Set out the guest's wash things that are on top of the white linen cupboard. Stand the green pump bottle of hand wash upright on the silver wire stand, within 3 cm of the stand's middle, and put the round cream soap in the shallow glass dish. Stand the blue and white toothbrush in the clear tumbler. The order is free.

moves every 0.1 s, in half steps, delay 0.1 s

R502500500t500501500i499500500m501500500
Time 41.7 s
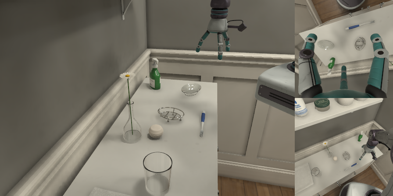C527 R564565473500600500414500450119t500431623i559534623m441534623e599473441

R496504497t500512500i490494500m510494500
R487512490500500502500
R475520481502498504500t500510499i491495499m509495499
R464528472502498504500t500506499i491495499m509495499
R451538462503498506500t500506500i490494500m510494500
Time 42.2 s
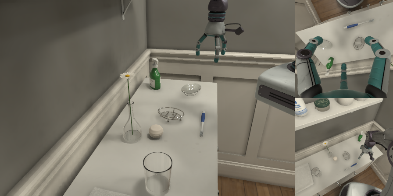C527 R560568470499600501414499449097t500444623i548528623m452528623e597474441

R440546455505498507500t500505500i489494500m511494500
R435552450505498509500t500506500i495497500m505497500
R431554448503498510500t500507500i496498500m504498500
R429554446503500510500t500508500i498499500m502499500
R429554444501502512500t500500501i493496500m507496500
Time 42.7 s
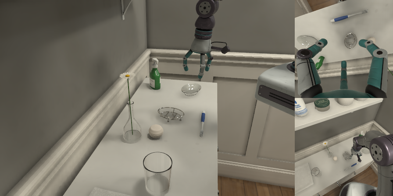C527 R544581458492600504415496448075t500454623i537522623m463522623e585480439

R429556444501504512500t500509499i481489496m519489496
R429556444499504512500t500502500i496498500m504498500
R429556444499506512500t500502500i505503501m495503501
R429556444498506512500
R431558446497508510500
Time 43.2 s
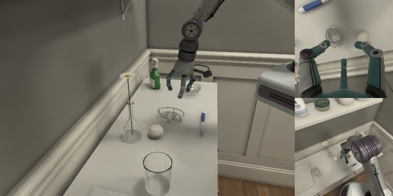C527 R525595445484599505414488451062t500459623i532518623m468518623e570491433

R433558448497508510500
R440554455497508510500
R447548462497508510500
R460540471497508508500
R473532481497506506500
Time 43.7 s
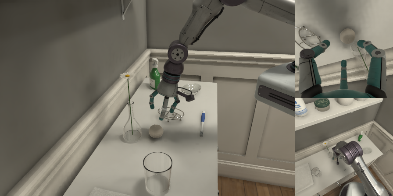C527 R509609433477597503412481458068t500459623i535520624m465520624e559506427

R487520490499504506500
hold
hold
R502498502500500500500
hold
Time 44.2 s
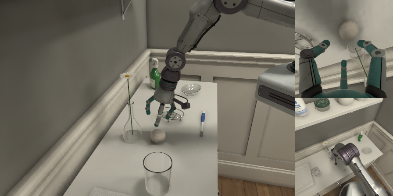C527 R507613431474597503411478460068t500459623i535520624m465520624e557511425

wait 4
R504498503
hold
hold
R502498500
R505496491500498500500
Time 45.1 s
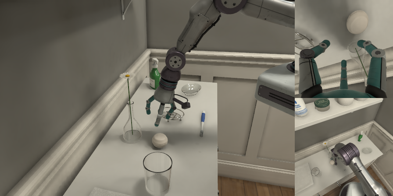C527 R507613431474597503411478460068t500459623i535520624m465520624e557511425

R510492481500496500500
R514488468500492500500
R515486460500490500500
R516490454500488500500
R514498454500488500500
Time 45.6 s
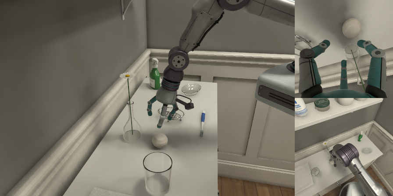C527 R509611425474597502413478456068t500459623i535520624m465520624e558508422

R508508467500492500500
R504514481500496500500
R501512492
hold
hold
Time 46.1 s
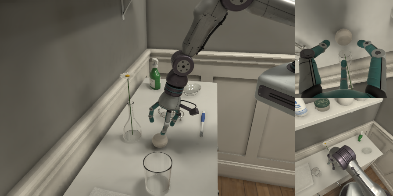C527 R510612418474597500416478450068t500459623i535520624m465520624e557509418

hold
R500512500
R496528500500498500500
R492544501
R490554501
R492552501
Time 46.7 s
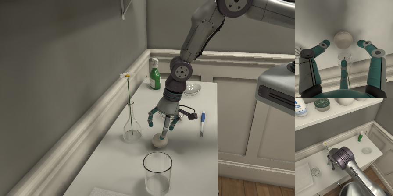C527 R509618418474597500416478450068t500459623i535520624m465520624e556514417

R494542501
R496526502
R498516502
hold
R502502502
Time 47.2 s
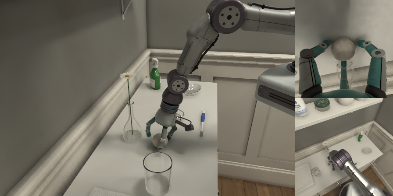C527 R507628418474597500416478450068t500459623i535520624m465520624e553523417

hold
hold
Rt500512500i490494500m510494500
hold
Rt500512499i489494499m511494499
Rt500503499i496498499m503498499
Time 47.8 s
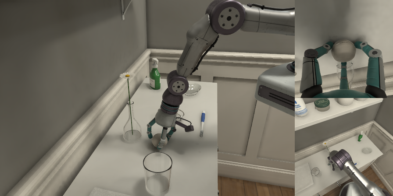C527 R507628418474597500416478450051t500468624i529517624m473516624e553523417

Rt500506498i492495497m507496497
Rt500510497i486492495m511493496
hold
Rt500510497i488493496
hold
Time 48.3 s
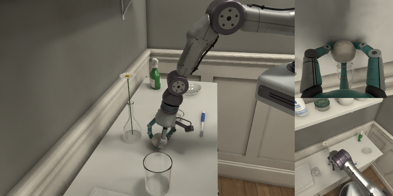C527 R507628418474597500416478450048t500468623i527516623m474515623e553523417

hold
R502490502
R502480504
R508468513500502500500
R513460527500506498500
R522456548500510496500
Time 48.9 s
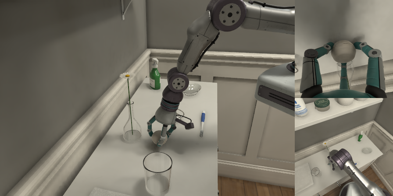C527 R508625418474597500416478450048t500469623i527516623m474515623e554520418

R528456567499512494500
R537458584499516494500
R540462596499520494500
R543466602499522494500
R545470603499522492500
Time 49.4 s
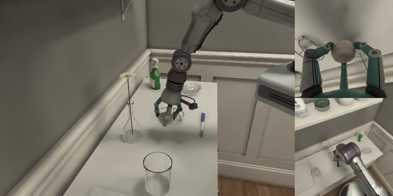C527 R515614435479598504410482461048t500469623i527516623m474515623e558509428

R547474605499524492500
R546478607499524494500
R546482607499524494500
R546486607497524494500
R548488607497526494500
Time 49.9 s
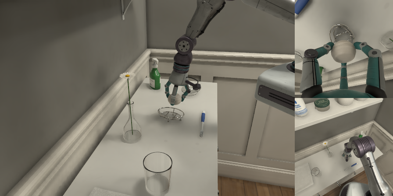C527 R525608461485599507403487480048t500469623i527516623m474515623e565504443

R548490607497526494500
R548494607497524494500
R548498607497522494500
R547500605497522494500
R547504603498522496500
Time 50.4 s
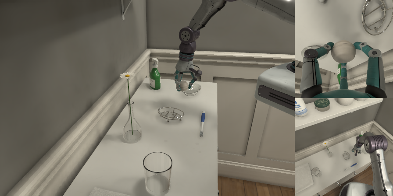C527 R537606487492600506400492502048t500469623i527516623m474515623e572507459

R545508599498520496500
R542510596496518497500
R536514582498516496500
R530516565498512498500i489492496m510493496
R522518546500508500500i489492496
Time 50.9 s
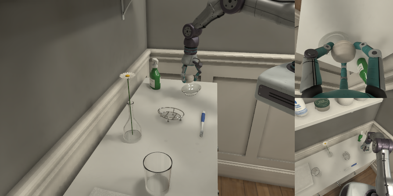C527 R547609512497600503402497519048t500469623i527516623m474515623e579520472

R516516528500504500500i489492496
R510510515500502500500i489492496m510493497
Ri489492496m510493497
Ri489492496m510493497
Ri489492496m510493497
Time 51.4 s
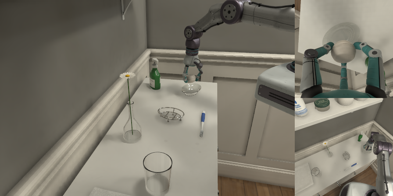C527 R550613519498600503403498523048t500469623i527516623m474515622e582528476

Ri489492497m510493497
Ri489492497m510493497
R502498498i489492497m510493497
R501498496i489492496m510493497
Ri489491496m510493497
Ri489491496m510493497
Ri489491497m510493497
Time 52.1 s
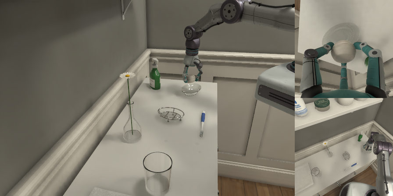C527 R550612518498600503403497523048t500469623i527516623m474515622e581527476

Ri489491497m510493497
R504506500i489491496m510493497
R504518500i489491496m510493497
R504532500i489491496m510493497
R504546500i489491496m510493497
R502548502i489491496m510493497
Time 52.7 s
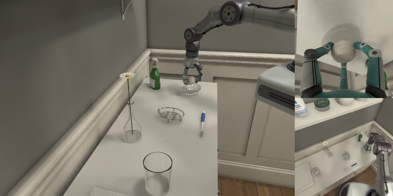C527 R550616518498600503403498523048t500469623i527516623m474515623e581530476

R502542502i489491496m510493497
R502528500i489491496m510493497
R502516500i489491496m509493497
R504508500i490491497m509493497
Ri490491497m509493497
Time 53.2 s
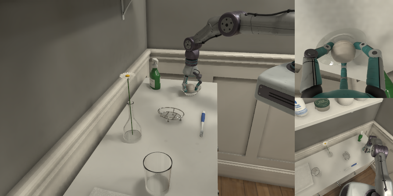C527 R550626519498600503403498523048t500469623i527516623m474515623e581539477

Ri490491496m509493497
Ri489491496m509493497
Ri489491496m509493497
Rt500505499i495495499m505496499
Rt500501500i500500501m501500500
Rt500498500i502501500m498501500
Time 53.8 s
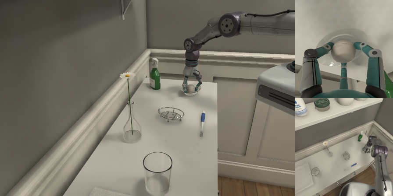C527 R550626519498600503403498523049t500468623i528516623m474515623e581540477

Rt500496500i503502500m496502500
Rt500496500
Ri502501500m497502500
hold
R502500498
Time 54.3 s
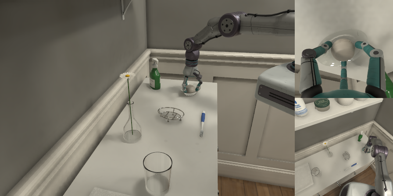C527 R550626519498600503403497523056t500464623i530517623m471517623e581540477

Ri502501500m498501500
hold
R502500500m497502500
Ri503502499
Rt500498499
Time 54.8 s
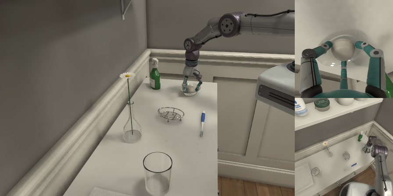C527 R550626519498600503403497523057t500464623i530518623m471517622e581540477

R502490500t500487499i513507499m486508500
R502472498t500484500i514508500m484509500
R502462498502498502500t500484500i515508500m483510500
R502464498507490505500t500488499i506504500
R500466498513482508500t500499500i499499500m500500501
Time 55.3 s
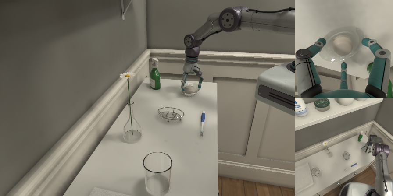C527 R550621519497600504402496522090t500448623i545526622m455526623e581535477

R494468499517474510500t500505501i496498501m505497501
R486472500520472512500t500506501i496498501m506497500
R480476500522470511500
R478480501524470511500
R476482501523472509500t500501500
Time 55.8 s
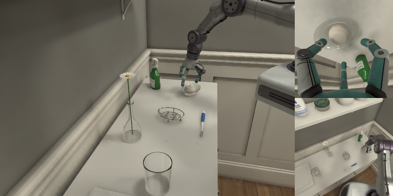C527 R546614519486597519401486497082t500452623i541524623m459524623e581521474

R476484503523472509500
R474486503523472509500
R474488503525472507500
R472490503525472507500
R472490503525472507500
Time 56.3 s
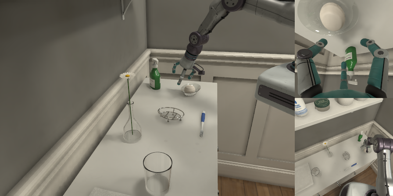C527 R539610520472590533406483469081t500453623i541524623m459524623e580516472

R472492503527474507500
R472492505527474507500
R472494505527474505500
R472494505529476504500
R472496505529476506500
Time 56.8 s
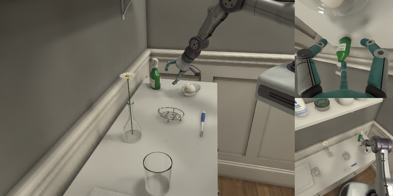C527 R530608522459579545417489445081t500453623i541524623m459524623e578517470

R470498506531476504500
R471498508531478504500
R473500509529480504500
R477502509527484503500
R483504508523486503500
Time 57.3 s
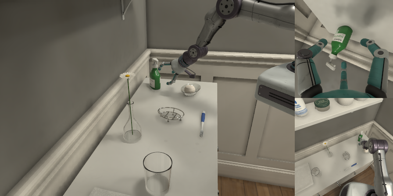C527 R522608524447565555430503429081t500453623i541524623m459524623e575522469

R489504507518490502500
R495504505512494502500
R498500502506496501500
hold
hold
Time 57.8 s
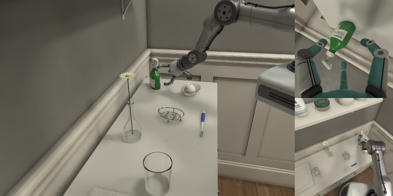C527 R519609526443558559435511425081t500453623i541524623m459524623e574527470

R493506509498500500500
R482514520496500499500
R471524530
R466532534
R470532532
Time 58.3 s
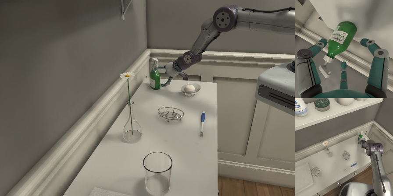C527 R514613530444559557435511425081t500453623i541524623m459524623e573533470

R477526527500500500500
R486516520
R493508511
R499504504
hold
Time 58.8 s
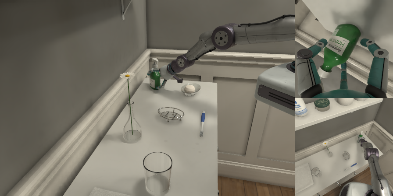C527 R509618535444560557435511425081t500453623i541524623m459524623e574549469

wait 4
R504496501
hold
hold
hold
Rt500511500i490494500m511494500
hold
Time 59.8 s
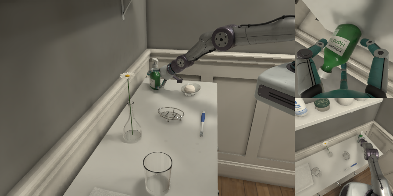C527 R509618536444559557435511425080t500453623i541523623m459523623e574550469

Rt500509500i490494500m511494500
Rt500504500i496497500m504498500
Rt500499500i500500499m504498500
R504498500t500506499i492495498m507496499
hold
Rt500509499i490494499m509495498
Ri492496499m509495498
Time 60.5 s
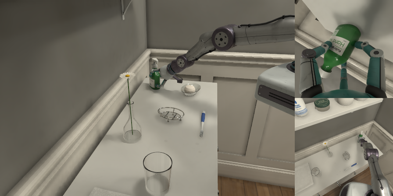C527 R509618535444559557435511425055t500464623i529517622m471517623e574550469

hold
Ri494497499
R504496500m509494498
R504492500t500509498i493496498m510494497
R502484500t500510498i492496498m511493497
R504474500t500511497i493496498m512492496
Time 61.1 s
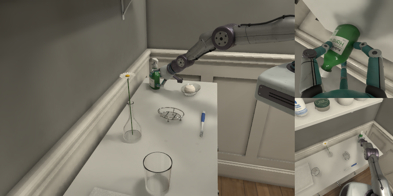C527 R509618535444560557435511425051t500465623i525515622m473516623e574548470

R504468498t500514497i492495498m514490495
R505470493t500514497i489494497m513491495
R505478493m509493497
R503488496t500494502i509505503m490506504
R504494500
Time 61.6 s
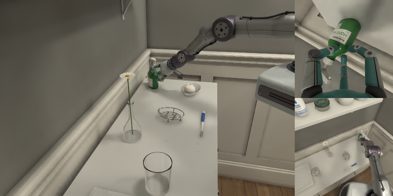C527 R509612535444559557435510425021t500480620i514508619m487507618e573541470

hold
Rt500497501
Rt500492500i505503500m495503500
Rt500491500i508504500m485509501
Rt500493500m484509501
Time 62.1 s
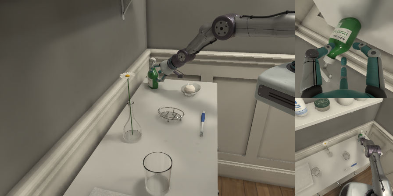C527 R509611535444559557435510425047t500469623i526515623m474515623e573540470

Rm485508500
Rm489506500
Rm492505500
Rm494504500
Rm494503500
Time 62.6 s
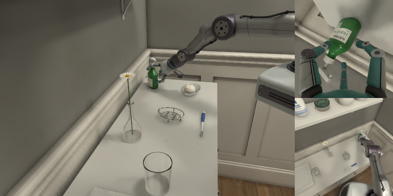C527 R509611535444559557435510425072t500463623i532519623m454526624e573541470

Rm495503500
Rm495503500
Rm495503499
Rm495503499
Rm495503499
Rm496502499
R504490501499504506500
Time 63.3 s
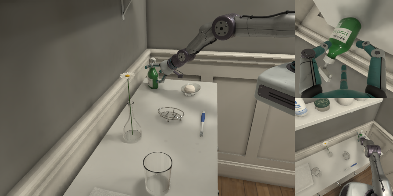C527 R509611535444559557435510425080t500463623i532519623m443533624e573541470

R506478503499508512500
R507466507498512520500
R507460509497516527500
R503464512494518531500
R498472516490518533500
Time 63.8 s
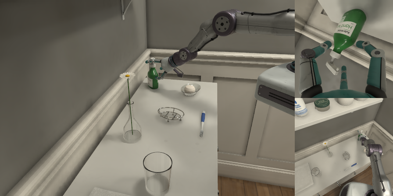C527 R510606536441553561428501430082t500462623i532519623m441534623e574536470

R492482519488518534500
R490492519486518534500
R486498520486516534500
R486504520486514532500
R488504516487512528500
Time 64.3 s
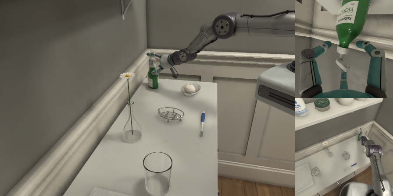C527 R507602541437542566422472444082t500462623i532519623m441534623e574541471

R492504513491510521500
R495502509494506515500
R499502506495504511500
R500500502
hold
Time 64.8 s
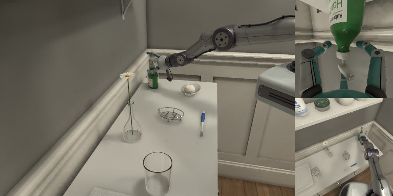C527 R504603544436536567425454453082t500462623i532519623m441534623e575551470

hold
Rt500503500i496498500
Rt500513501i492496502
Rt500509504i494496503
Rt500509503i493496502
Rt500513500i492496501
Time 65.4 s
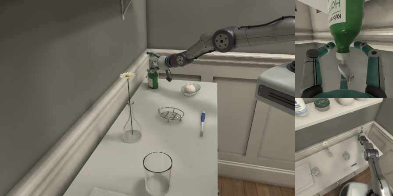C527 R504603544436536567425453453072t500471625i527516625m441534623e575552470

Rt500517498i491495500
Rt500515497i491495499
Rt500517495i490494499
Rt500518493
Rt500519492i489494498
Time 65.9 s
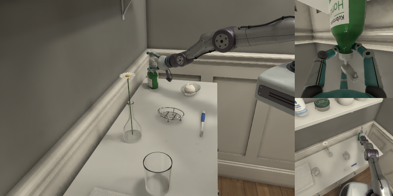C527 R504603544436536567425453453056t500487625i521512627m441534623e575552470

Rt500520490i487493497
Rt500514491
Rt500500498i493496498
R506492497499502504500t500487504i492495497
R509488495495504509500
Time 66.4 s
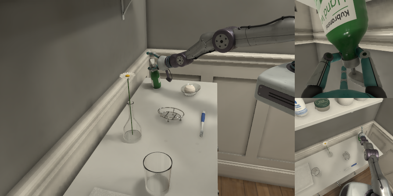C527 R504603544436536567425453453046t500504617i514508626m441534623e575552470

R511486493492506515500t500488503i494497497
R511486495490508519500t500496499i495497498
R509486495491508521500t500502499
R509488495490506519500t500502501i496498499
R506492497493504511500t500503503
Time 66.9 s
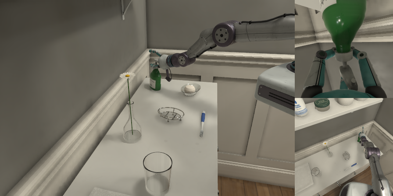C527 R505600543435532569430441460042t500491621i506503623m441534623e574546470

Rt500505502
R504498500t500505502
Rt500503501
Rt500501500
Rt500491501i507504500m503498500
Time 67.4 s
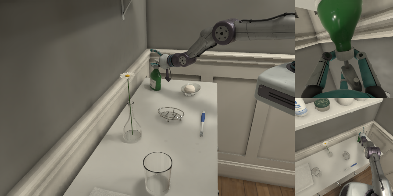C527 R506600542434531569432437464041t500493625i506503623m441534623e574545471

Rt500491499m510494503
Rt500491499i507504500m514492504
Rt500492498i507504499m514492503
Rt500486500i507504499m510494501
Rt500483501i507504499m507496500
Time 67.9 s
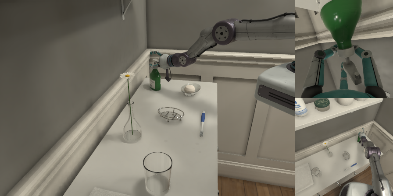C527 R506599542434531569432437464044t500481624i514508623m456526627e574545471

Rt500485501i508504499m506497499
Rt500491500i511506501m506497499
Rt500496499i512507501m505497498
Rm505497498
Rt500500499m505497498
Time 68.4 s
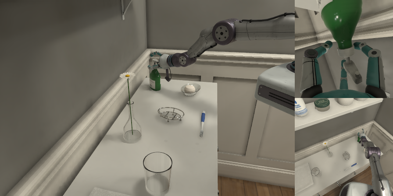C527 R506599542434531569432437464059t500464625i528516623m465520625e574545471

Rt500500499
hold
R504498500498500502500
R506496497492502503500
R507494495484504504500
R507494493475508507500
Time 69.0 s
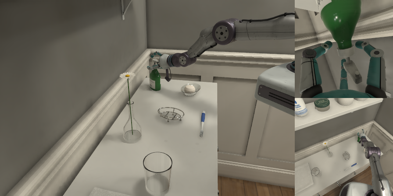C527 R506600542435532569432435465059t500464623i531518623m469518623e574544471

R509494491469510508500
R509492489469512508500
R509492489469512508500
R507494491467514508500
R507494491467514506500
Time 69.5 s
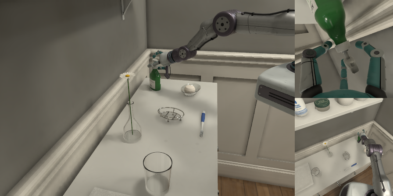C527 R507599540438544565435425489059t500464623i531518623m469518623e574537471

R507496493468514506500
R507496493470516506500
R507498493468518506500
R505498493468518506500
R503500494470518506500
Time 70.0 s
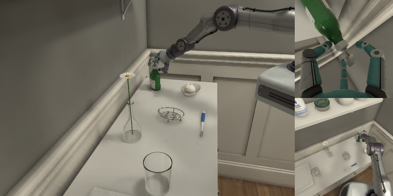C527 R508599538444558558440423519059t500464623i531518623m469518623e574532470

R503504496472518505500
R502506498474518503500
R502506500478516503500
R502504498484512502500
R502502498490508501500
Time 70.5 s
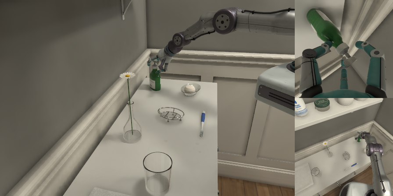C527 R508600537450570551448428546059t500464623i531518623m469518623e573536470

hold
R504500500
hold
hold
Rt500505500i496498500m504497500
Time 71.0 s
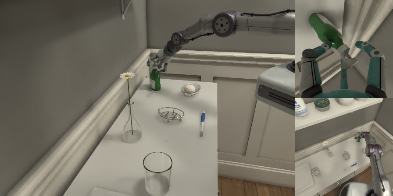C527 R508601537451572550450430551059t500464623i531518623m469518623e573538470

hold
Rt500505500i496498500m504497500
Rt500506500i496498500m505497500
Rt500506500i496498500m505497500
Rt500506500i496498500m505497500
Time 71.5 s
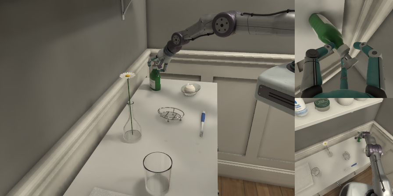C527 R508601537451572550450430551046t500471623i526515623m474515623e573538470

Rt500506500i496498500m505497500
Rt500506500i496498500m505497500
Rt500501500i496498500m505497500
Ri496498501m505497500
Ri496498500m501500499
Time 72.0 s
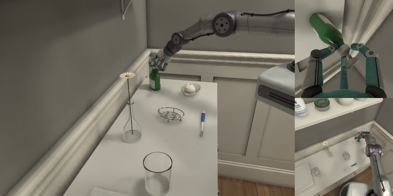C527 R508601537451572550450430551032t500477624i520512623m481511624e573538470

Ri496497500
Ri495497500
R504498500t500508497i492495496m510494496
Rt500512495i487492493m516491493
Rt500512495i486492492m516491493
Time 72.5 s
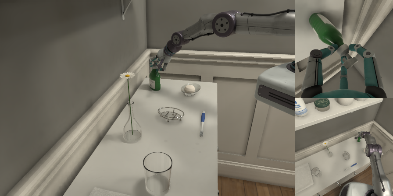C527 R508601537451572550450430551027t500479623i517510623m482510623e573538470

Rt500513495i485491492m517490492
Rt500516493i485491492m517490491
Rt500519492i483490490m520489489
Rt500521490i481488488m522487486
Rt500522488i478487485m524486483
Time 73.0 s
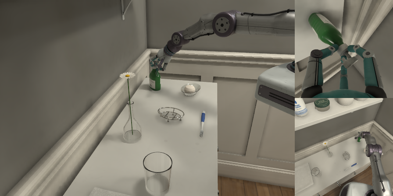C527 R508601537451571550450430551023t500479623i514508621m485509622e573538470

R504500500i479487485
R504496500i479487485m524485483
R504488500i479487486m524485483
R504480500t500520490i482488489m522487486
R504472498t500516492i485490491m518488489
R506468497t500519491i483488489m521487487
R506466497t500521489i480487487m523486484
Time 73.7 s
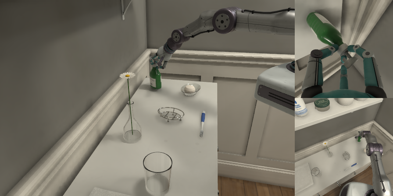C527 R508597537451572550450430551023t500479623i514508622m485509622e573535470

R507468495t500522488i479486485m524485482
R507472495i479486485m524485482
R507480495i480486485m524485482
Ri480486485m524485482
Ri480486485m524485482
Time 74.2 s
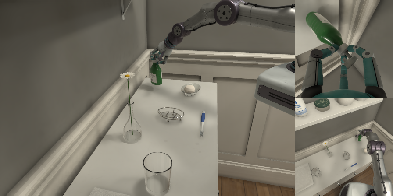C527 R509591536451572550450430551023t500479622i514508622m485509622e574527470

Ri480486486m524484482
Ri480486486m524484482
R507496489i480486486m524484482
R509492477500498500500i480485486m524484482
R511490460500496500500i480485486m524484482
R513488446500494502500i481485486m524484482
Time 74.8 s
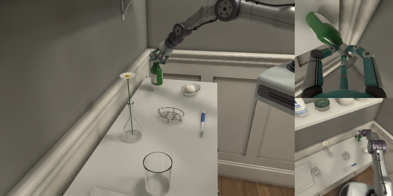C527 R509591533451572549449430551023t500479622i514508622m485509622e574524469

R518486431500492502500i481485486m524484482
R520482419500492502500i481485486m524484482
R521482409500490500500i481485486m524484482
R522484401500488500500i481485486m524484482
R521486395500486500500i481485486m524483481
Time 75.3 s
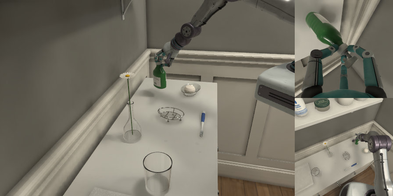C527 R513587514446570546447429546023t500479622i514508622m485509622e575507462

R521488393500486502500i481485486m524483481
R521490395500484502500i481485486m524483481
R523492394500484502500i481484486m524483481
R523496394500482502500i482484486m524483481
R521500397500482502500i482484486m524483481
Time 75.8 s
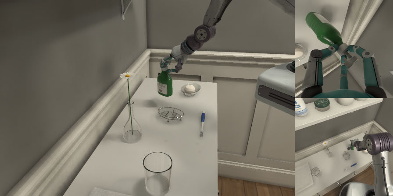C527 R518585487439569540443428538023t500479622i514508622m485509622e576495451

R518502403500482500500i482484486m524483481
R517506413500484500500i482484486m524483481
R513506428500486500500i482484486m524483481
R511506442500488502500i482484486m524483481
R509504457500490500500i482484487m524483481
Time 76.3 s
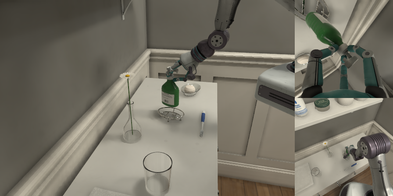C527 R522586466434568531438427529023t500479622i514508622m485509622e574491442

R508504471500494500500i482484487m523483481
R506500485i482484487m523483481
R503500496500498500500i482484487m523483481
R502498500i483484486m523483481
Ri483484486m523483481
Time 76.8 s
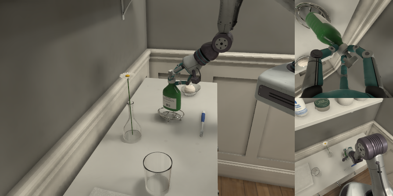C527 R523587460433568528437427527023t500479622i514508622m485509622e573491439

Ri483484487m523483481
Ri483484487m523482481
Ri483484487m523482481
R502498504i483483487m523482481
Ri483483487m523482481
Ri483483487m523482481
R504498501i483483487m523482481
Ri483483487m523482481
R504506501500500502500i483483487m523482481
R504522500i484483487m523482481
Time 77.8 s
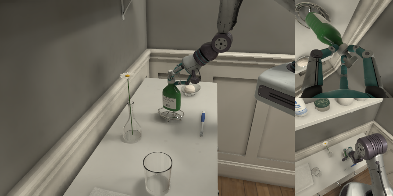C527 R523587460433568528437427527023t500479622i514508622m485509622e573491439

R502534500502498504500i484483487m523482481
R502538500i484483487m523482481
R504530500i484483487m523482481
R504520500i484483487m523482481
R504510501i484483487m523482481
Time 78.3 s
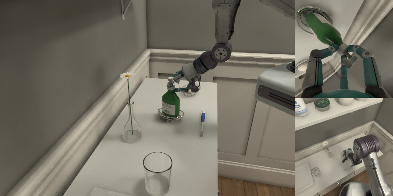C527 R523595460431567529438425525023t500479622i514508622m485509622e567499441

R504502501t500521489i477487483m525486482
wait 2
Rt500511496i488493493m514492493
Rt500501500i499500500m501500500
Rt500498500i502501500m498501500
Rt500496500i504502500m496502500
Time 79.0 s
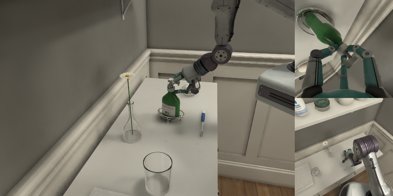C527 R523596460431566529439425525024t500478623i514508622m484509623e567500442

Rt500489500i512507500m489506500
R502502502t500483500i519511500m482510500
Rt500489500i515509501m484509500
Rt500496500i508504500m492504500
Ri502501500m499501500
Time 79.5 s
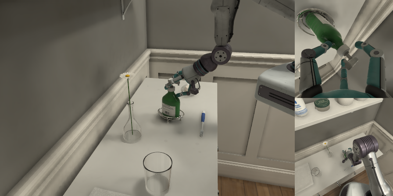C527 R523596460431567529438425525060t500463623i532518623m468519623e567500442

hold
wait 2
R510488499500500498500
R520474496497500494500
R531458490495500491500
R541448487494500487500
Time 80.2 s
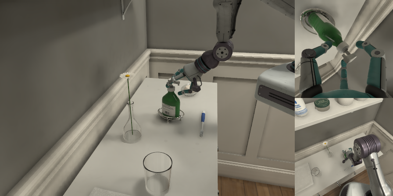C527 R525593459433569528436427526060t500464623i532519623m468519623e568497441

R548452482491498479500
R550464478488498471500
R547478476488496467500
R542486479488496469500
R532492484491496473500
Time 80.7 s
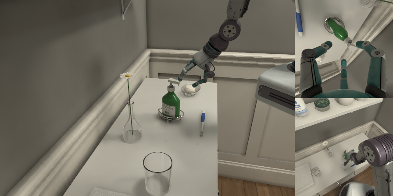C527 R536584453449583521422445530060t500464623i532519623m468519623e581482435

R525494489491498479500
R515498494
hold
hold
hold
Rt500499500
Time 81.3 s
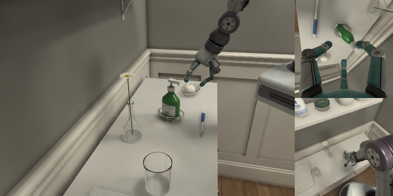C527 R540583451459590516416456531060t500464623i532519623m468519623e584479433

Rt500495502i504502502m496502502
Rt500486503i513507503m487507503
Rt500476501i521512501m479512501
Rt500477499i522513498m478513498
Rt500482497
Rm492505498
hold
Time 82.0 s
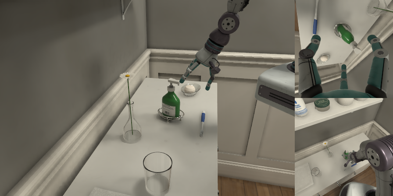C527 R540584451459590516416456531116t500436624i556532624m444532624e584479433

hold
hold
R506512501500498496500t500505500i494497500m505497500
R510526497497498490500t500514500i489494500m511494500
R513542494494496485500i489494500m510494500
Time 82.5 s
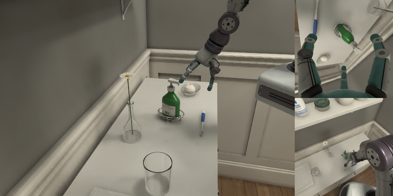C527 R541584450460590516415456531119t500433623i557533623m442534623e584479434

R515556492494496481500t500510500i490494500m509495500
R519572490491494477500t500505500i490494500m510494500
R522584485491494473500t500504500i490494499m510494500
R524590485490494471500t500504500i490494496m510494498
R522588485490494471500t500506500i489494492m510494494
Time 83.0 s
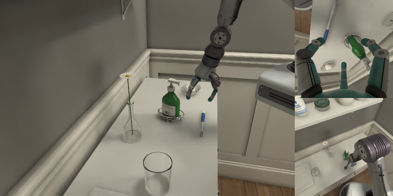C527 R545600448476597509408475530084t500448623i540523623m458524623e573489437

R519578488491494473500t500508500i489493489m511494490
R515566490491494479500t500509497i490494492m510494490
R509552495494496485500t500509494i491495495m509495493
R508538497497498488500t500509492i497498499m508495497
R506520499t500512491i496498500m503498499
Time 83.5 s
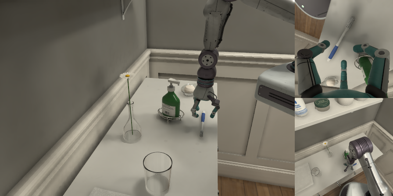C527 R549620444497600501403497526051t500460620i524514612m474515612e563506440

R504506500500500498500t500510494m504498500
R502498500500500500500t500508497
Rt500506499m502499500
Rt500496502i496498498m503498498
Rt500503498i489494494m510494494
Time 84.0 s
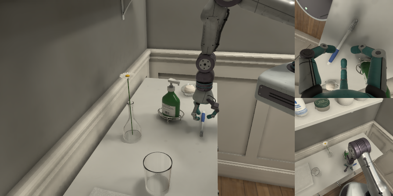C527 R550622444500600500403500526034t500475612i520512612m480512611e561508440

R502502502t500503499i501500500m499500500
R502512500i503502502m497502502
R502522500
R502534500
R502542500
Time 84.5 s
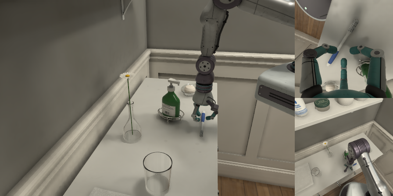C527 R550625444500600500403500526031t500477611i519511611m481511611e561511440

R502540500
R502532500
R502520500
R502512500
hold
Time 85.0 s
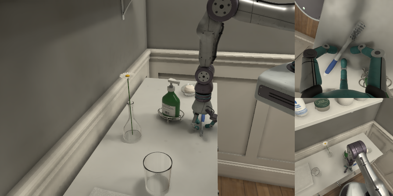C527 R550634444500600500403500526032t500477611i519511611m480511611e558519441

R502504500
hold
hold
Rt500505500i496498500m504498500
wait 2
Rt500503501i497498501m504498501
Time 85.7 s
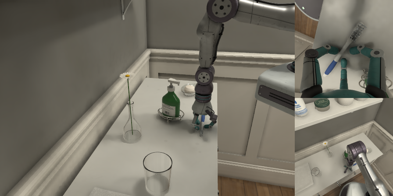C527 R550634444500600500403500526026t500481611i517510610m483510610e558519441

Ri497498501
Rt500502501i497498501m504498501
Rt500503500i496498500m504498500
Rt500504500i496498500m504498500
Ri496498500m504498500
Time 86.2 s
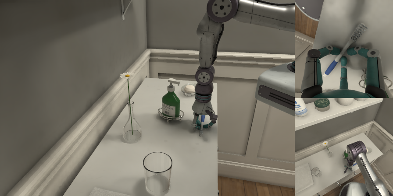C527 R550634444500600500403500526016t500485611i513507611m488507611e558519441

Rt500499501i496498501m504498501
Ri500500501
Rm504498500
Rt500499500i502501500m504498500
Rm504498500
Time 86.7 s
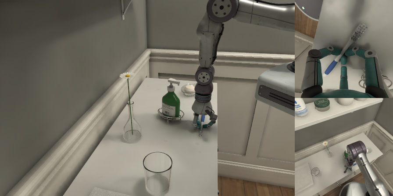C527 R550634444500600500403500526010t500485611i509505611m491505611e558519441

Rm504498500
Rm504498501
hold
Rt500503499i497498499m502499498
Rt500504498i495497497m503498496
Rm503498497
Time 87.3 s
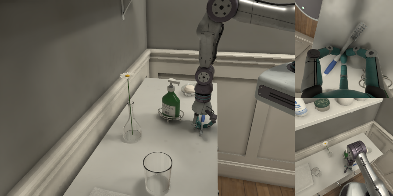C527 R549634444500600500403500526009t500484611i510506610m495503611e558519441

Rt500504499
hold
hold
R502492500
R502482498
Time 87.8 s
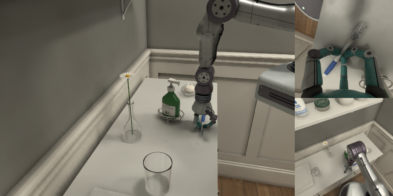C527 R550634444500600500403500526005t500485610i507504609m495503610e558520441

R497468490501504506500
R489458479503506512500
R477450463504508520500
R467446446503508524500
R459442430501508528500
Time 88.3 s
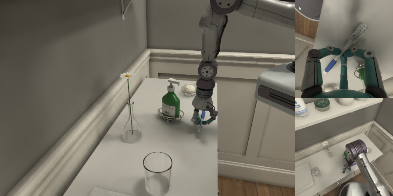C527 R547626440493600502405492529005t500485611i507504609m495503610e559512436

R452440423498506531500
R449442418494508531500
R447444416490508531500
R447446414488510532500
R447446414484510532500
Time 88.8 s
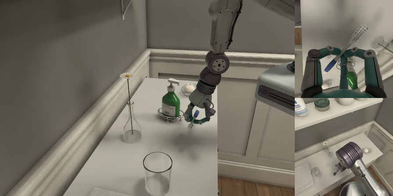C527 R534611421468595501412469536005t500485611i507504609m495503610e562500420

R445448414480512531500
R445448414478512531500
R445450412473510529500
R445452414471510528500
R445454416469510526500
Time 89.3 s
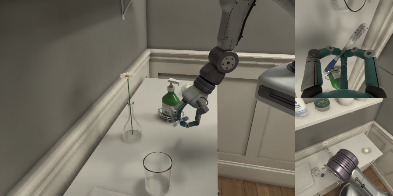C527 R519597399444582491427455551005t500485611i507504609m495503610e566495407

R447454418469510524500
R448456420466510522500
R448458422466510520500
R450462424466508518500
R453466429466508518500
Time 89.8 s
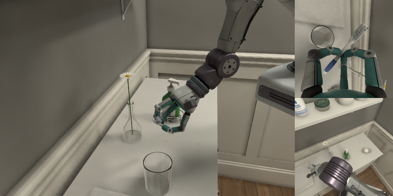C527 R503585376426563475442460571005t500485611i507504609m495503610e568496397

R458474439470506516500
R466482450475504511500
R477490463483502508500
R485498476487502506500
R493502489
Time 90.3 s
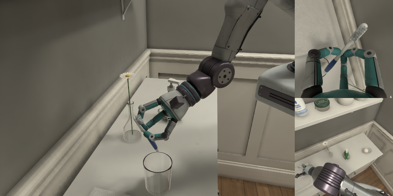C527 R494579363420549467449471581005t500485611i507504609m495503610e567500393

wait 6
R500498504
hold
hold
R500500502
R500502502
R504514503
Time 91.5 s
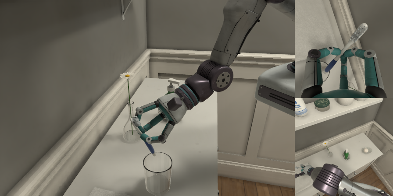C527 R493580361419547466450472582005t500485611i507504609m495503610e566502392

R509528507
R513544508
R513554508
R513564506
R513566506
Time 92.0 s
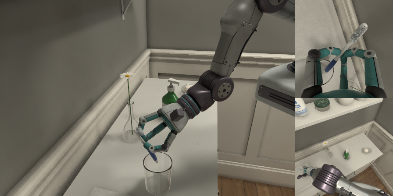C527 R494588362419547466450472582005t500485611i507504609m495503610e563508391

R511558507
R509546505
R507532505
R504520503
R502510504
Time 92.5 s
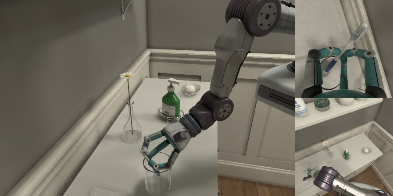C527 R497602363419547466450472582005t500485611i507504609m495503610e560519389

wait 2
R500498502
hold
Rt500502498i502501500m500500499
Rt500498500i506504502m493504501
Rt500495500i510506502m489507501
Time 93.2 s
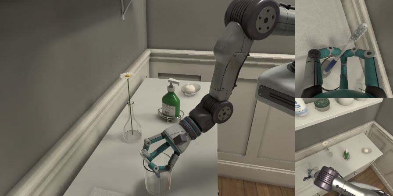C527 R497603363419547466450472582006t500485611i507504609m495503610e559520389

Rt500495501i509505502m489507501
Rt500497500m493504501
hold
hold
hold
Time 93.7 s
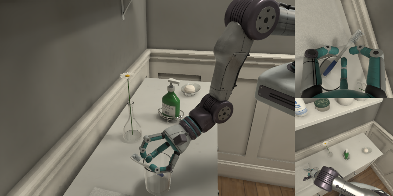C527 R497603363419547466450472582026t500480611i517510611m483510611e559520389

hold
R511492507t500494500i504502500m495503500
R524482511t500486503i515508506m485509506
R534470518t500481510i524514512m475514512
R543460521t500471511i527515510m473515510
R545444521t500477508i519511505m481511505
R543426521
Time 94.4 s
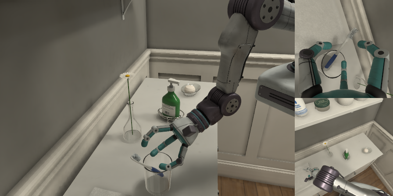C527 R503598366419547466450472582075t500459620i539523622m460523622e561514390

R541416519t500495500
R536414518t500497500
R532424514
R526436513t500499500
R520450512
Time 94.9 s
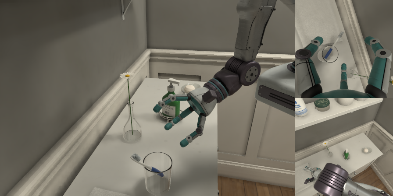C527 R513578370419547466450472582100t500443623i549528623m451528623e571494394

R513462508
R507480507
hold
hold
hold
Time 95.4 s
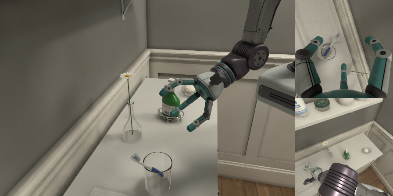C527 R515570371419547466450472582099t500444623i549528623m451528623e576487397

R502498502
hold
hold
hold
hold
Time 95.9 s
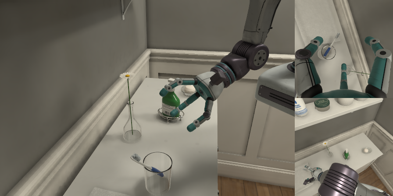C527 R516570371419547466450472582099t500444623i549528623m451528623e576487397

hold
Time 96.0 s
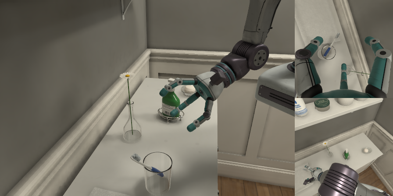C527 R516570371419547466450472582099t500444623i549528623m451528623e576487397

hold
hold
hold
hold
hold
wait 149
done
